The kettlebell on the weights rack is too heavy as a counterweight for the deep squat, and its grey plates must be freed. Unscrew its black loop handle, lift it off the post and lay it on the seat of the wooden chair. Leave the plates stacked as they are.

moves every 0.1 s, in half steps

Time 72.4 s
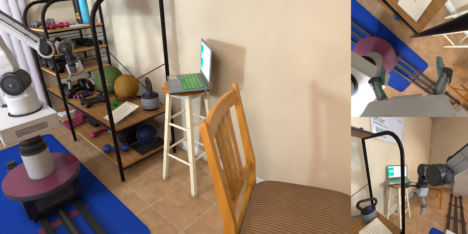C525 R350618627511599512599489504126e242489602

R500500500500500500494
R500500510500498496500
R500500526502494490479
R500500554504486478500
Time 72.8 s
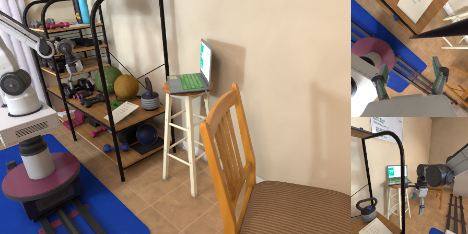C525 R350618629514598513599485506108e241489601

R502502586506478464469
R502502614510474452500
R502502630516470448476
R509500636520470448500
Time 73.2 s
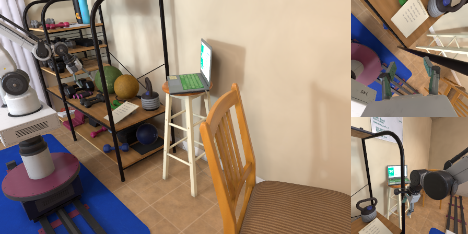C525 R350619649537590522589458520071e238490594

R521500640522472454485
R539500640520478462500
R557502634518482472500
R572506626514486482500
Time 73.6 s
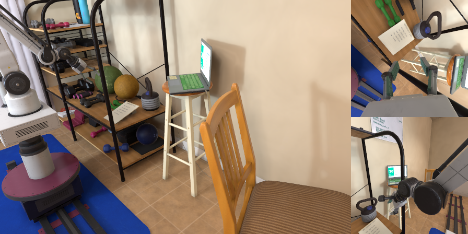C525 R357619673552577537574438525062e254487598

R586508616512492490500
R594508612
R598508606506498500497
R600510602502498504497
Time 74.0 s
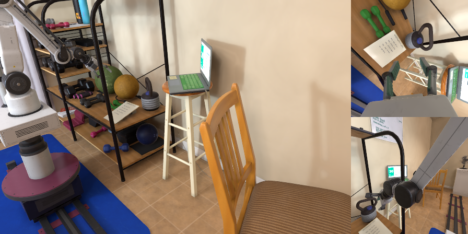C525 R374620693553574542572435524059e276487615

R604512598500500508500
R606514596496502512500
R608516592492504516500
R610518586486504520500
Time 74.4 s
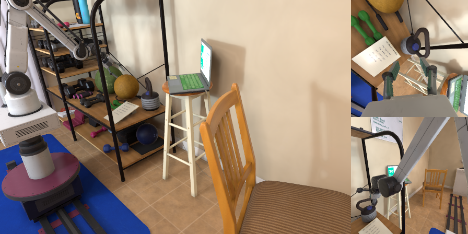C525 R393623710547579538577442525059e292492628

R612520580482506526500
R612522574478506532500
R612524566474508538500
R610526560470508542500
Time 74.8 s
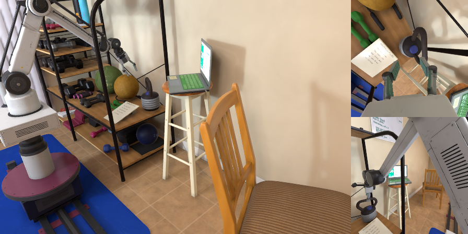C525 R413627723531592524588463529059e310502641

R608526556468508544500
R600524552470508542500
R588522546472508536500
R568516534478506528500
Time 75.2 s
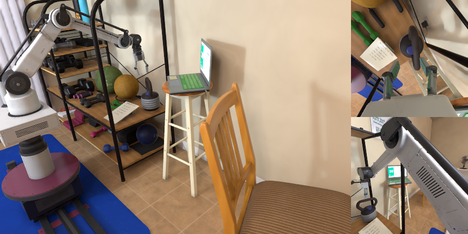C525 R430631732507600505596492528059e330522656

R548512524486504520500
R528506512492502510500
hold
hold
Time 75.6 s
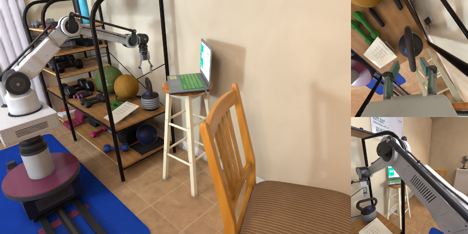C525 R435632734500600500596500527059e338534661

hold
R500504502
R502516502
R504532502500502500500
R508554500
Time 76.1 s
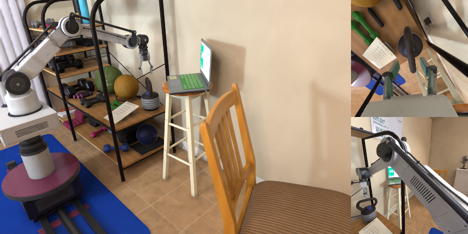C525 R435635735500600500596500527059e338535662

R508572500
R506578500
R504572502
R502554500
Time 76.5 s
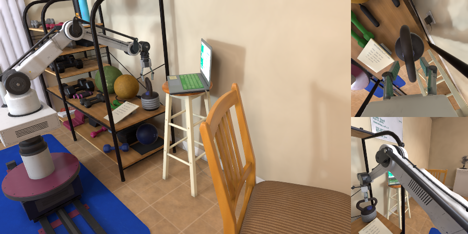C525 R436647735500600500596500527059e342541664

R500538500500502500460
R500520500500502500460
R500508500500500500460
R500502500500500500460
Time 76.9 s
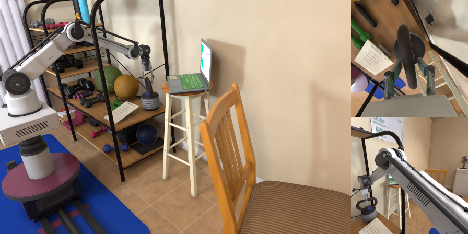C525 R436652735500600500597500526039e343543665

R500500500500500500461
hold
hold
hold
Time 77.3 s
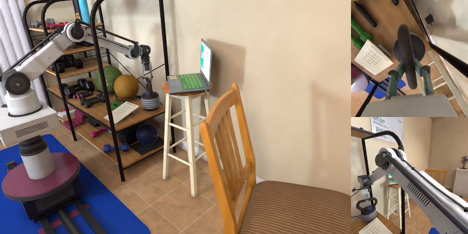C525 R436652735500600500597500526017e343543664

R500500500500494500500
R500500500500470500500
R500500500500438502500
R500500500500402502500
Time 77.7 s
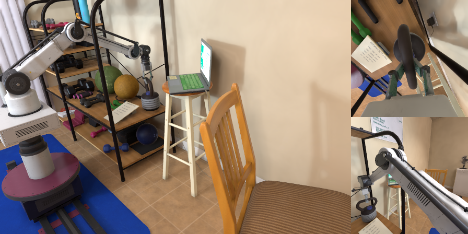C525 R436652735500600500592500540016e343543664

R500500500500378502500
R500500500500366500500
R500500502500364500500
R500500502500364500500
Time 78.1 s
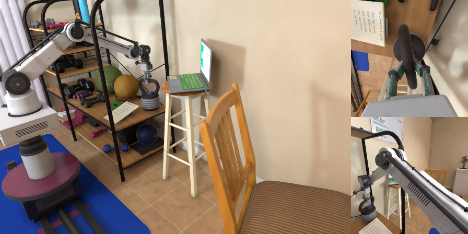C525 R436652735500600500536500593016e343543664

R500500502500364500500
R500500502500364500500
R502500502500364500500
R500500502500364500500
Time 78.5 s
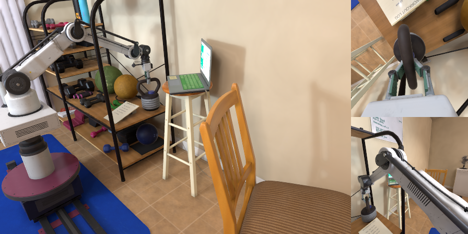C525 R436652734500600500453500588016e343543664

R500500502500364500500
R500500502500364500500
R500500502500364500500
R500500502500364500500
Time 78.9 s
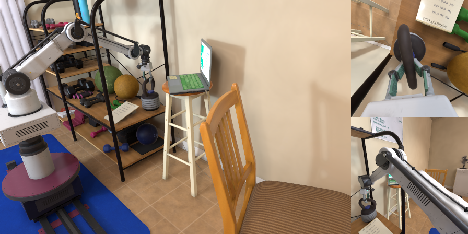C525 R436652734500600500403500522016e343543664

R500500502500362500500
R500500502500362500500
R500500502500364500500
R498500502500364500500
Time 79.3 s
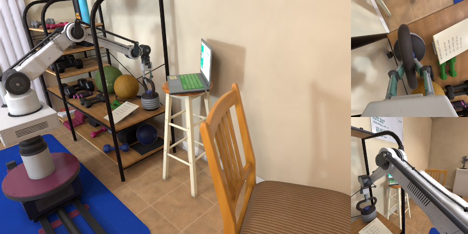C525 R436652734500600500420500441016e343543664

R498500502500364500500
R498500502500364500500
R498500502500366500500
R498500502500380500500
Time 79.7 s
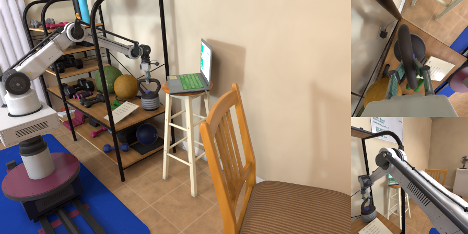C525 R437652734500600500492500400016e343543664

R498500502500398500500
R498500502500426500500
R498500502500452500540
R498500502500476500540
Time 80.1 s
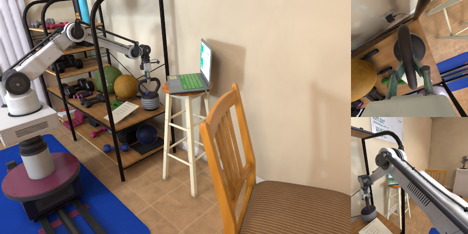C525 R436652735500600500543500409019e343543664

R500500500500490500540
R500500500500498500536
hold
R500500500
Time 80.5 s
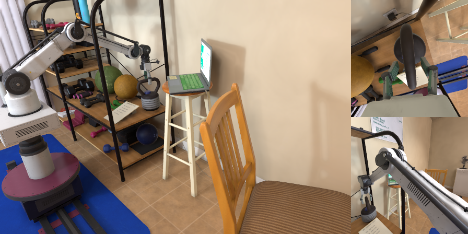C525 R436652735500600500546500411065e343543664

hold
hold
R500472500500524500500
R500444500500550500500
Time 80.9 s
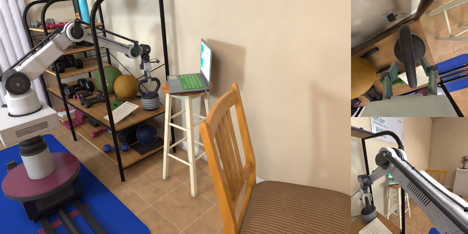C525 R436650735500600500539500408065e343543664

R500430500500586500500
R500438500500614500500
R500460500500632500500
R500480500500636500500
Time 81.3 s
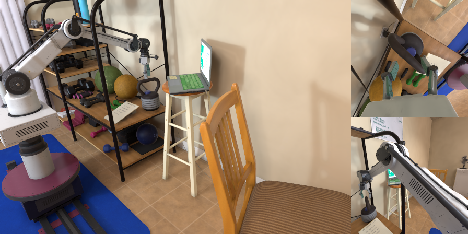C525 R436640735500600500472500404065e340538663

R500494500500638500500
R500498500500638500500
R500500500500638500500
R500500500500638500500
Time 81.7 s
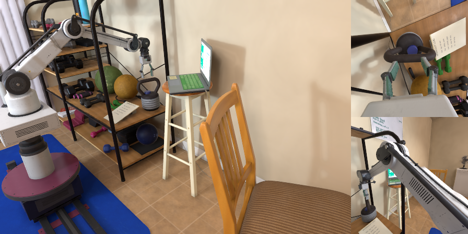C525 R436639735500600500409500458065e340537662

R500500500500638500500
R500500500500638500500
R500500500500638500500
R500500500500638500500
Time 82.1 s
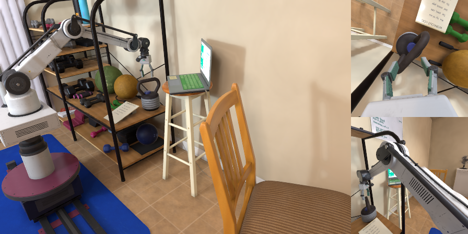C525 R436639735500600500408500540065e340537662

R500500500500638500500
R500500500500638500500
R500500500500638500500
R500500500500638500500
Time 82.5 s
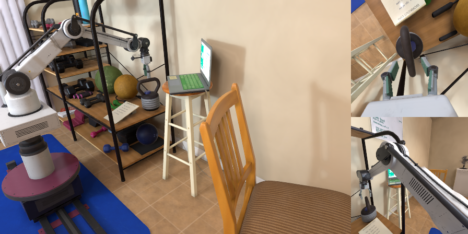C525 R436639735500600500470500595065e340538663

R500500500500638500500
R500500500500638500500
R500500500502638500500
R500500500502638500500
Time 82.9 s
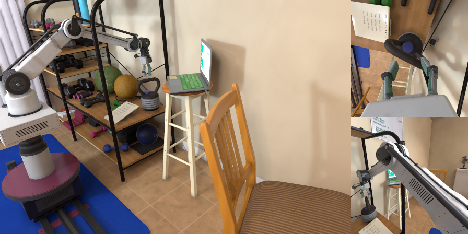C525 R436639735500600500552500586065e340538663

R500500500500638500500
R500500500500638500500
R500500500500638500500
R500500500500638500500
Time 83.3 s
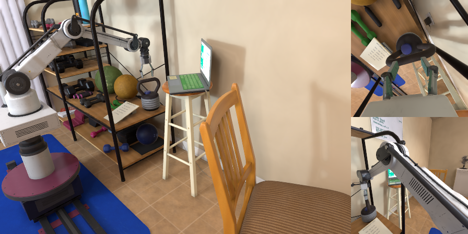C525 R436639735500600500598500517065e340538662

R500502500500638500500
R500522500500626500500
R500548500500612500500
R500564500500582500500
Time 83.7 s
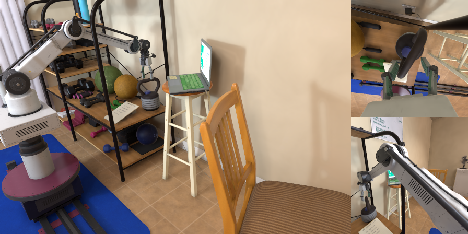C525 R436644735500600500584500445065e341539663

R500564500500554500460
R500544500500528500460
R500524500500512500460
R500506500500504500460
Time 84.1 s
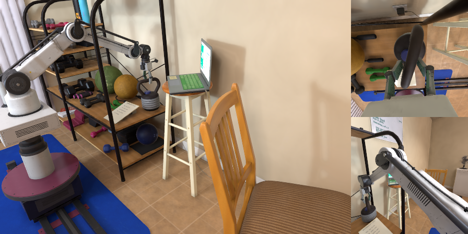C525 R436652735500600500573500431034e343543664

R500500500500500500460
hold
R498498500
hold
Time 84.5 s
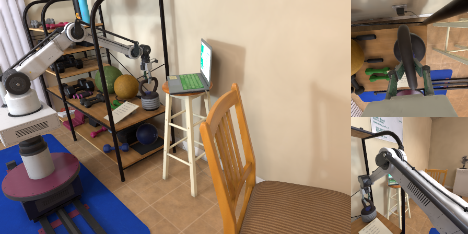C525 R437652735500600500573500431017e343543664

R498498500500498500500
R498496500500476500500
R498496500500446500500
R498496500500408500500
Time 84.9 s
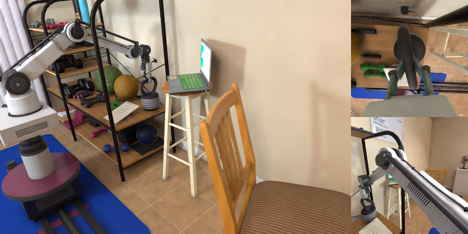C525 R437652735500600500585500447016e343543664

R498496500500382500500
R498496500500366500500
R500496500500362500500
R500496500500362500500
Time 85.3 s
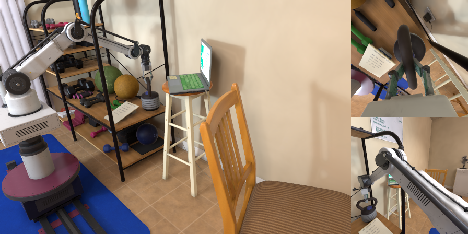C525 R436652735500600500596500527016e343543664

R500496500500362500500
R500496500500362500500
R500496500500362500500
R500496500500360500500
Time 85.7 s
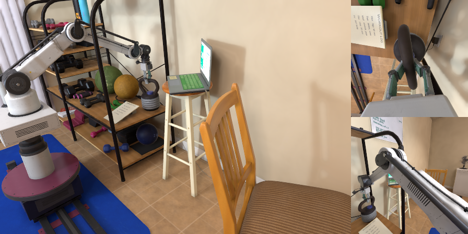C525 R436652735500600500542500591016e343543664

R500496502500360500500
R502496502500360500500
R502496502500362500500
R502496502500362500500
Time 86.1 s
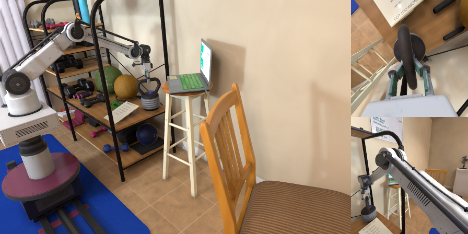C525 R436652734500600500457500590016e343543664

R502496502500362500500
R502498502500360500500
R500498502500360500500
R500498504500360500500
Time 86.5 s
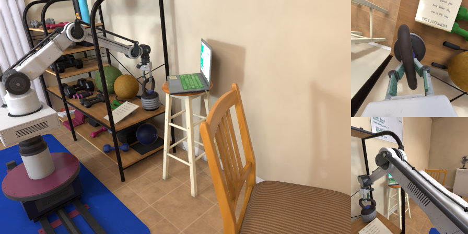C525 R436652734500600499403500525016e343543664

R500498504500362500500
R500498504500362500500
R500498502500362500500
R500498502500360502500
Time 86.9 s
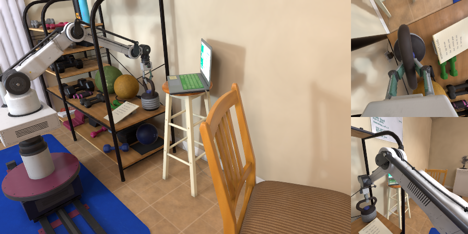C525 R437652734500600500419500442016e343543664

R498498502500360502500
R498498502500360502500
R498498502500362500500
R498498502500362500500
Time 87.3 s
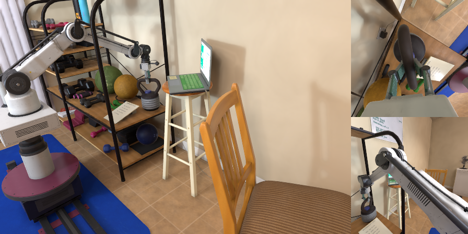C525 R437652734500600500492500400016e343543664

R498498502500364500500
R498498502500400502500
R498498502500448502500
hold
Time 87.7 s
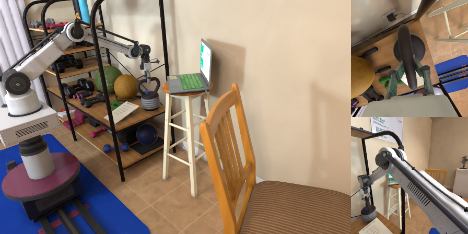C525 R437652735500600500546500411016e343543664

hold
hold
R498498502500500500540
R498498502500500500540
R498498500500500502540
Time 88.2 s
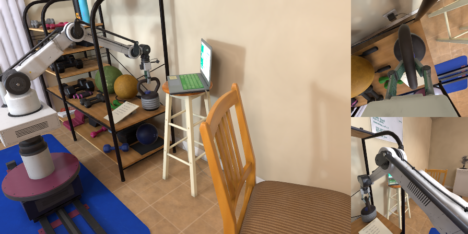C525 R436651735501600500546500411026e342543664

R500500498500500502538
hold
hold
R500498500500502500500
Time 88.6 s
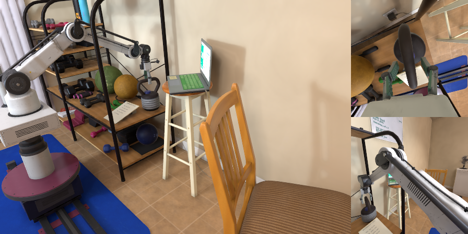C525 R436651735500600500546500411064e343543664

R500476500500520500500
R500448500500542500500
R500434500500578500500
R500440500500608500500
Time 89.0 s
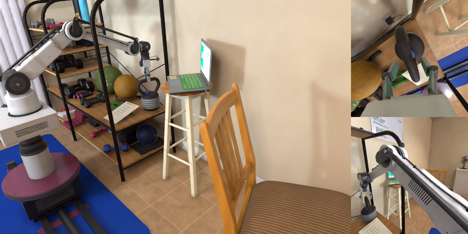C525 R436644735500600500525500403064e341540663

R500458500500628500500
R500478500500636500500
R500492500500638500500
R500500500500638500500
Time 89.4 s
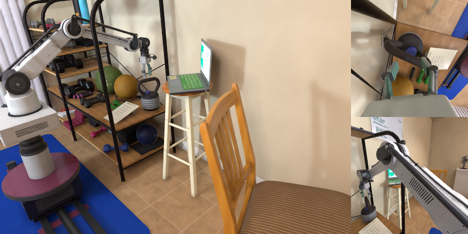C525 R436639735500600500447500415064e340537662

R500500500500638500500
R500500500500638500500
R500500502500638500500
R500500502500638500500
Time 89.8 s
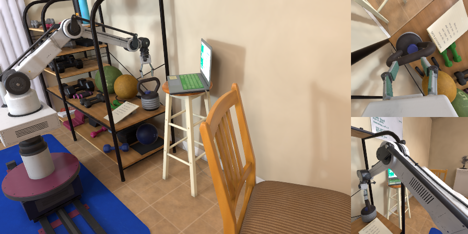C525 R436639735500600500401500484064e340537662

R500504500500638500500
R500516500500638500500
R500536500500628500500
R500566500500608500500
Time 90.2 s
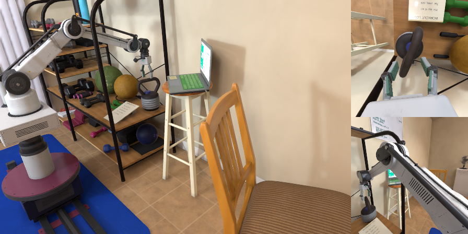C525 R436642735500600500422500563064e340538663

R500582500500582502500
R500582500500552502500
R500564500500530500460
R500536500500512500460
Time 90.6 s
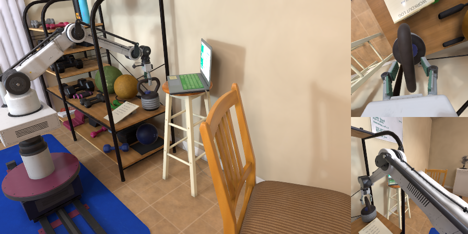C525 R436655735500600500452500588062e343545665

R500514500500504500460
R500502500500500500460
R500500500500500500462
R500500500
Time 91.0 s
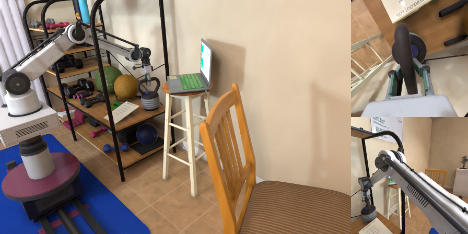C525 R436657735500600500454500589009e344545665

hold
hold
hold
hold
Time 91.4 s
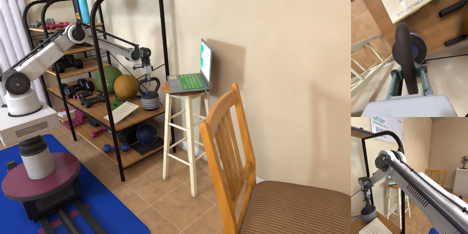C525 R436657734500600500454500589000e344545665

R500500502500490500500
R500500502500466500500
R500500502500436500500
R500500502500406500500
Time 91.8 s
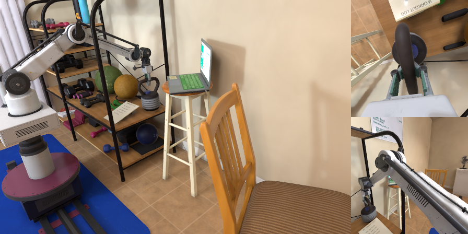C525 R436657734500600500439500579000e344546665

R500500502500388500500
R500500502500378500500
R500500502500376500500
R500500502500376500500
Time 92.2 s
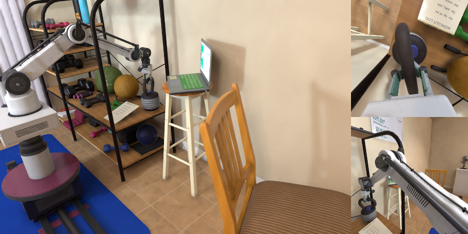C525 R436657735500600500402500519000e344545665

R500500502500380500500
R500500502500394500500
R500500502498414500500
R500500500498440500500
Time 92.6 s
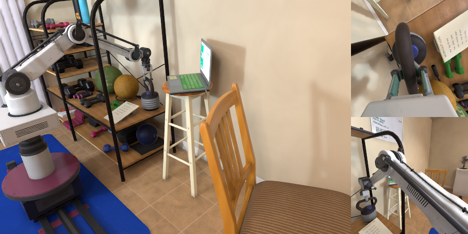C525 R436657735500600500411500454000e344546665

R500498500500462500500
R500492500500480500500
R500486500
R500478500
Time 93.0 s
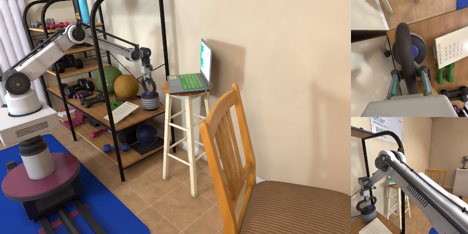C525 R436657735500600500420500440000e344546665

R500472500
hold
R498476500
hold
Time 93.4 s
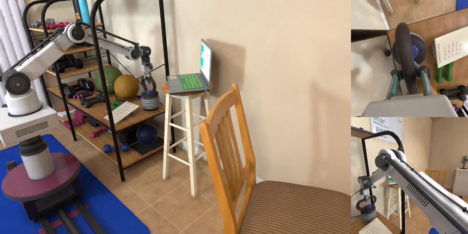C525 R436654735500600500420500440000e343544665

hold
hold
R500476500502500498500
R500454500504500494500
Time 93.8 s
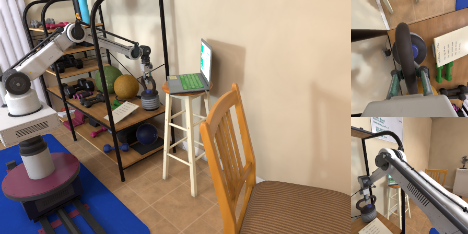C525 R436653735500600500420500440000e343543665

R492418496508500488500
R478392492512500482500
R450384484516498478500
R424392476518496476500
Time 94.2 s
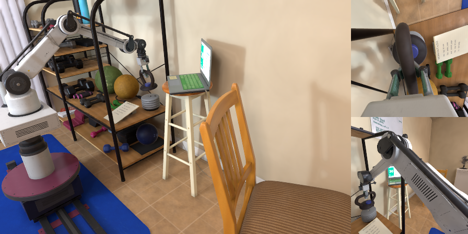C525 R433638734510599507421512440000e334528659

R400408466520494476500
R384418462520494476500
R378426460520494474500
R376428460520494474500
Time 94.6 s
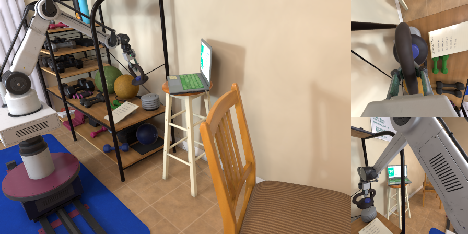C525 R414624728524595520426531440000e314506646

R378428456520492476500
R380426454522492476500
R384424450520492476500
R388418442520494478500
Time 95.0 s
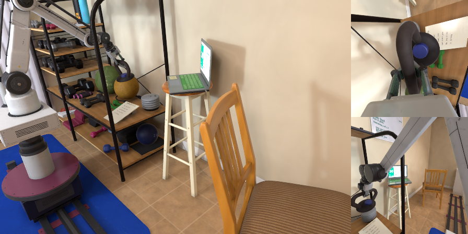C525 R393612720537587533435549442000e292492630

R394416436518496480500
R400416428518498482500
R410416422514500484500
R418414416512502486500
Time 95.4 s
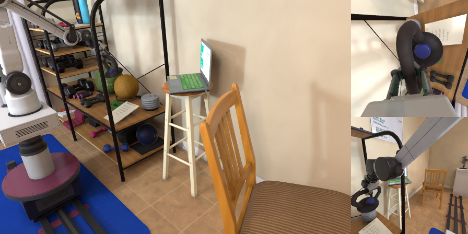C525 R375598708546578542443562447000e268486609

R426412408510504490500
R432412402508506490500
R444418400506508492500
R452416398506510494500
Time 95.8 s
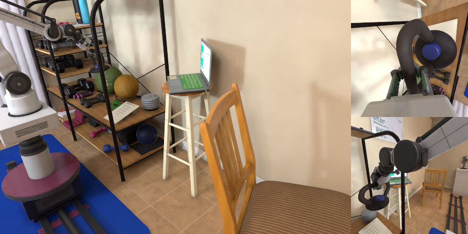C525 R364585693551573545445568452000e243490586

R458408392504512496500
R462404388502516496500
R466404386500518498500
R470408386500520498500
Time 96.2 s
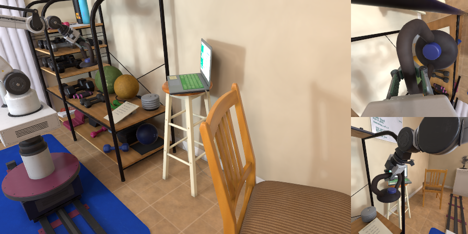C525 R356567671557571542443571458000e218502572

R470408386502522498500
R470408386500524498500
R472414394500524498500
R476424406500522498500
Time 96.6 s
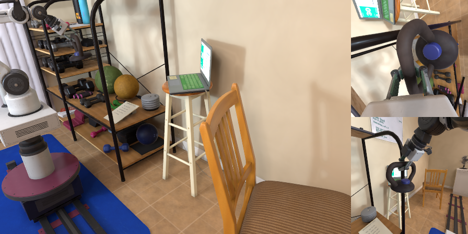C525 R351552652563570534439572467000e198516571

R484442428500518498500
R490458452500514500500
R496474474
hold
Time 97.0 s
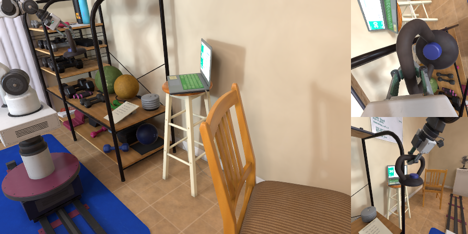C525 R348545642566569529436572473000e191521574

R500490496
hold
hold
hold
B500498500
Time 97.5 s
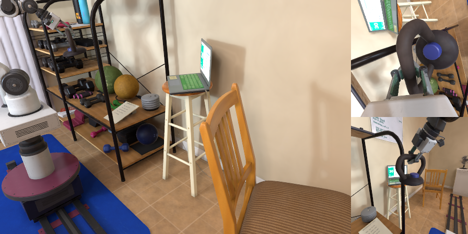C525 R348545641566569529436572473000e190521575

B500494500
B500490500
B500486500
B500481500
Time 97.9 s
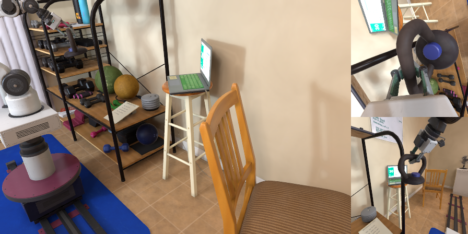C525 R352545638566569528436572473000e193521572

R498494498 B500477501
B500473501
B500469500
B500465500
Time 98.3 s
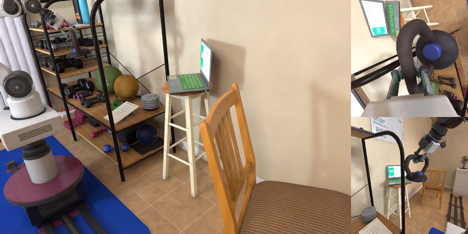C525 R360545628566569529436572473000e201521563

B500461501
B500457501
B499454500
B499451500
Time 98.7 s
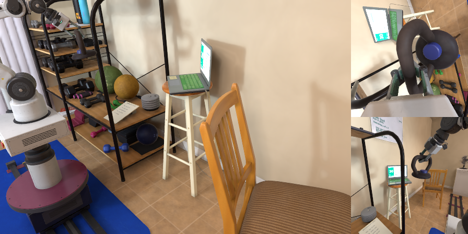C525 R372545614566569529436572473000e213521549

B500447501
B500444501
B500441501
B500439501
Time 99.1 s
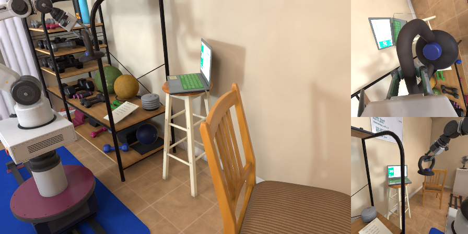C525 R389545596566569529436572473000e229521531

B499436501
B499434501
B500432501
B499430501
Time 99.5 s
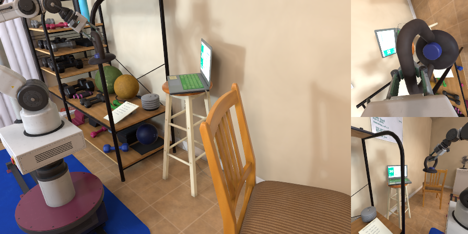C525 R406545578566569529436572472000e249521510

B499429501
B499427501
B499426501
B499425501
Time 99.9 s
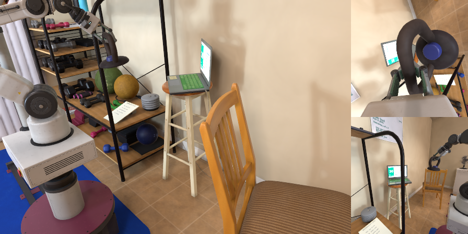C525 R430545551566569529437572472000e270521486

B499425501
B499425501
B499425501
B499425501
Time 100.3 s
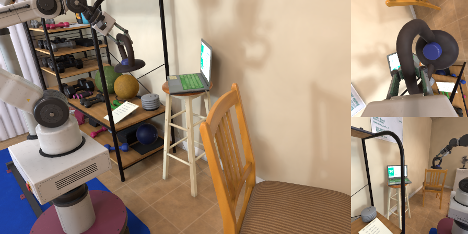C525 R451545527566569530437572472000e292521461

B498425501
B498425501
B499426501
B499428501
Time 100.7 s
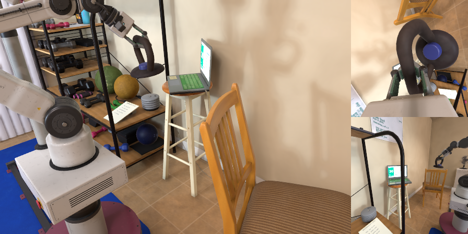C525 R473545503566569530437572472000e314521437

B499429501
B499431501
B498433501
B498435501
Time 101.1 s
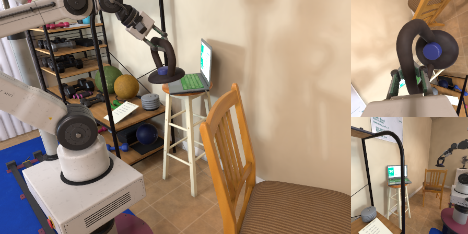C525 R493545481566569530437572472000e334521414

B499437501
B499440501
B498443501
B498445501
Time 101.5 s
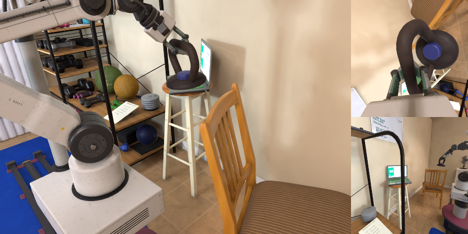C525 R510545462566569530437572472000e352521394

B499448501
B499452501
B499456500
B499459500
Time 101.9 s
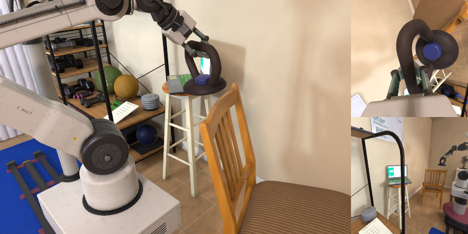C525 R524545447566569530437572471000e366521378

B499463500
B499467501
B499470501
B499474500
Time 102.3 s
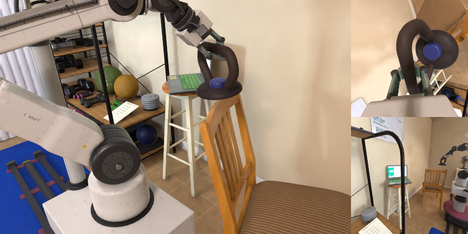C525 R533545437565569530437572471000e376521367

B499479500
B500483500
B500487500
B499492500
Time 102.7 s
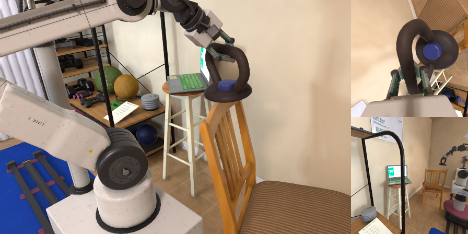C525 R538545431565569530437572471000e381521361

B500496501
hold
hold
hold
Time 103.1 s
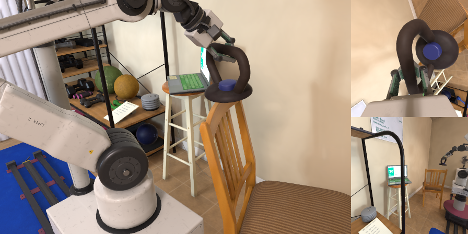C525 R538545431565569530437572471000e382521360

hold
hold
hold
R512502500
R530512500500504500500
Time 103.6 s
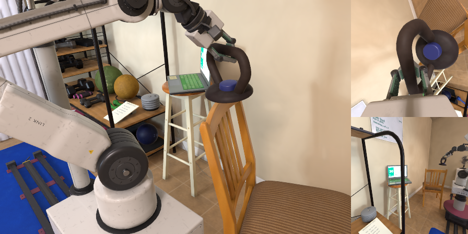C525 R539545431565569530437572471000e382520361

R562528504498506502500
R588542504498510502500
R608554506498510502500
R616560506498510502500
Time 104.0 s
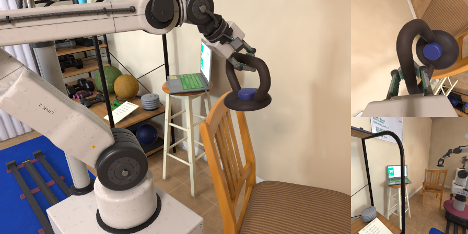C525 R555554433567569527436572474000e392510368

R616564506498510502500
R616570506498508504500
R612576506498508504500
R606582506498506504500
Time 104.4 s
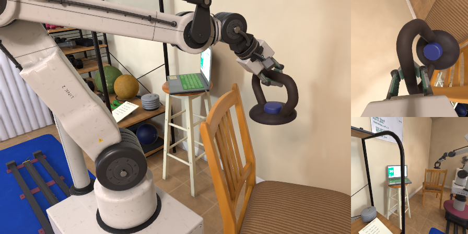C525 R577568434568570523434572477000e414495379

R600588506498506504500
R594594506498506504500
R588602506
R582606506498504504500
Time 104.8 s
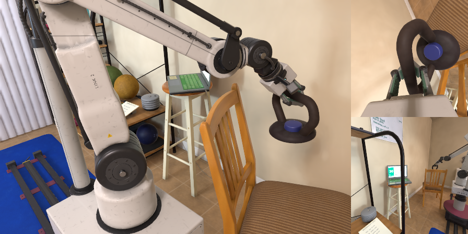C525 R594587435568570521433571479000e441487389

R574612506
R568616506500504506500
R560620506
R556622506498502506500
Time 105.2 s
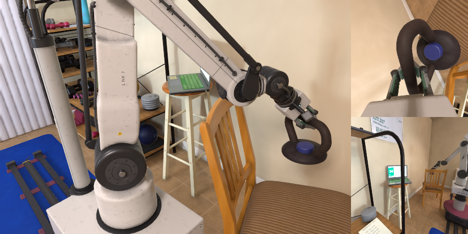C525 R607609437568571520432571480000e470487398

R552622506
R552622506498502506500
R550622504
R548622504498502506500
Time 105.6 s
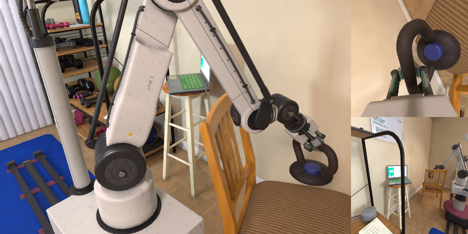C525 R617632438567572519431570481000e499495405

R538620502496502508500
R524616502496502512500
R510610502496500516500
R502604500496500516500
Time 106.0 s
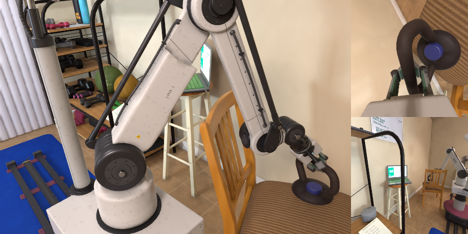C525 R622654438563576517427565480000e521509411

R498586500
R496566498498500508500
R496546500
R496532498
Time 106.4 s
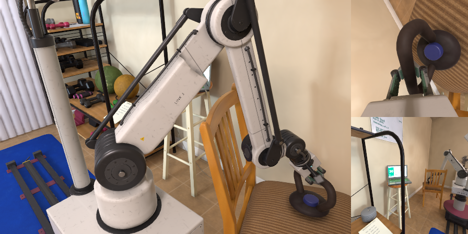C525 R622667438560578516425562479000e531518414

R498520500
R496510498
R498502500
R500504500
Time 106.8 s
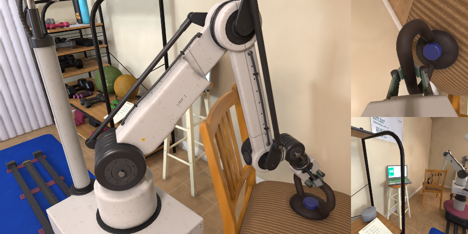C525 R621669438560578516424562479000e534521415

hold
R500502500
hold
hold
R500500500500500500540
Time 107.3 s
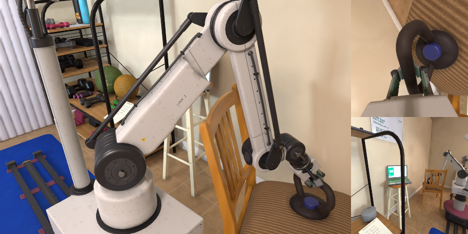C525 R621670438559579516424562479000e534521415

R500500500500500500540
R500500500500500500540
R500500500500500500540
R500500500500500500540
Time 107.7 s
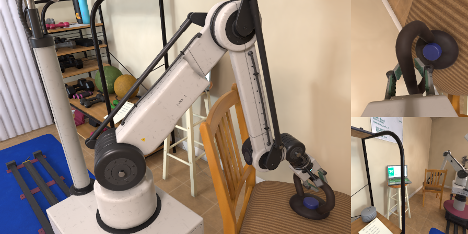C525 R621670438559579516424561479037e534521415

R500500500500500500533
hold
hold
R500498500
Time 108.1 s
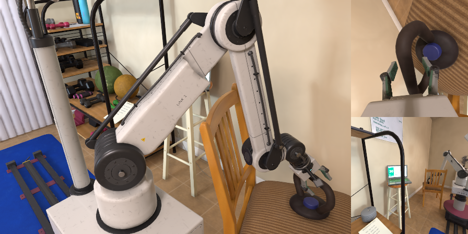C525 R621670438559579516424561479070e534521415

R494492498
R488482496
R474466494
R462448490500500500505
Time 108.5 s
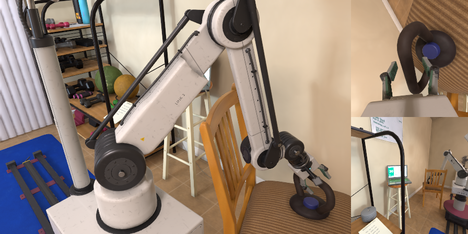C525 R620667438559579516424561479070e532518414

R454428486
R454414480500502500522
R466400474
R480390470500504500524
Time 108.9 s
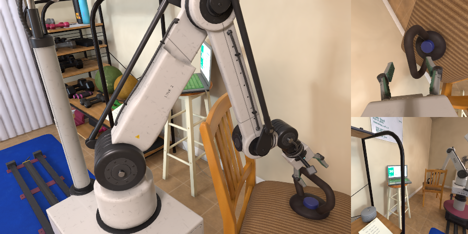C525 R612653434559579515424561479093e517506410

R492394470500504498500
R498406474500506498510
R500430480
R502452488
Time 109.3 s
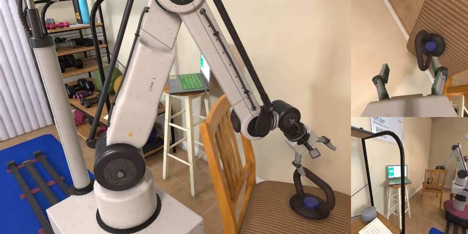C525 R611635430560579514423561482111e500496404

R502476494
R502490498
hold
hold
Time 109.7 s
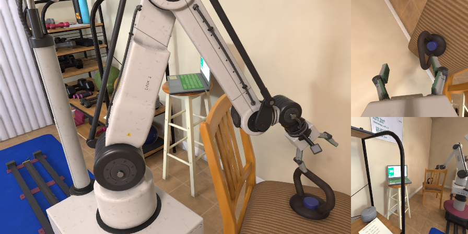C525 R611632429560579514423561482111e497495403

R500500500
hold
hold
hold
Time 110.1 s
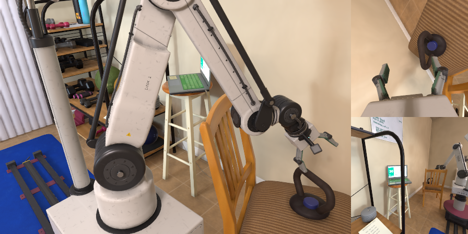C525 R611632429560579514423562482111e497495403

hold
hold
hold
hold
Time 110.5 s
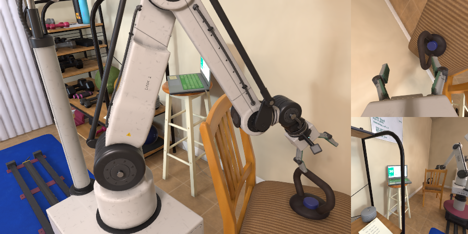C525 R611632429560579514423562482111e497495403

done
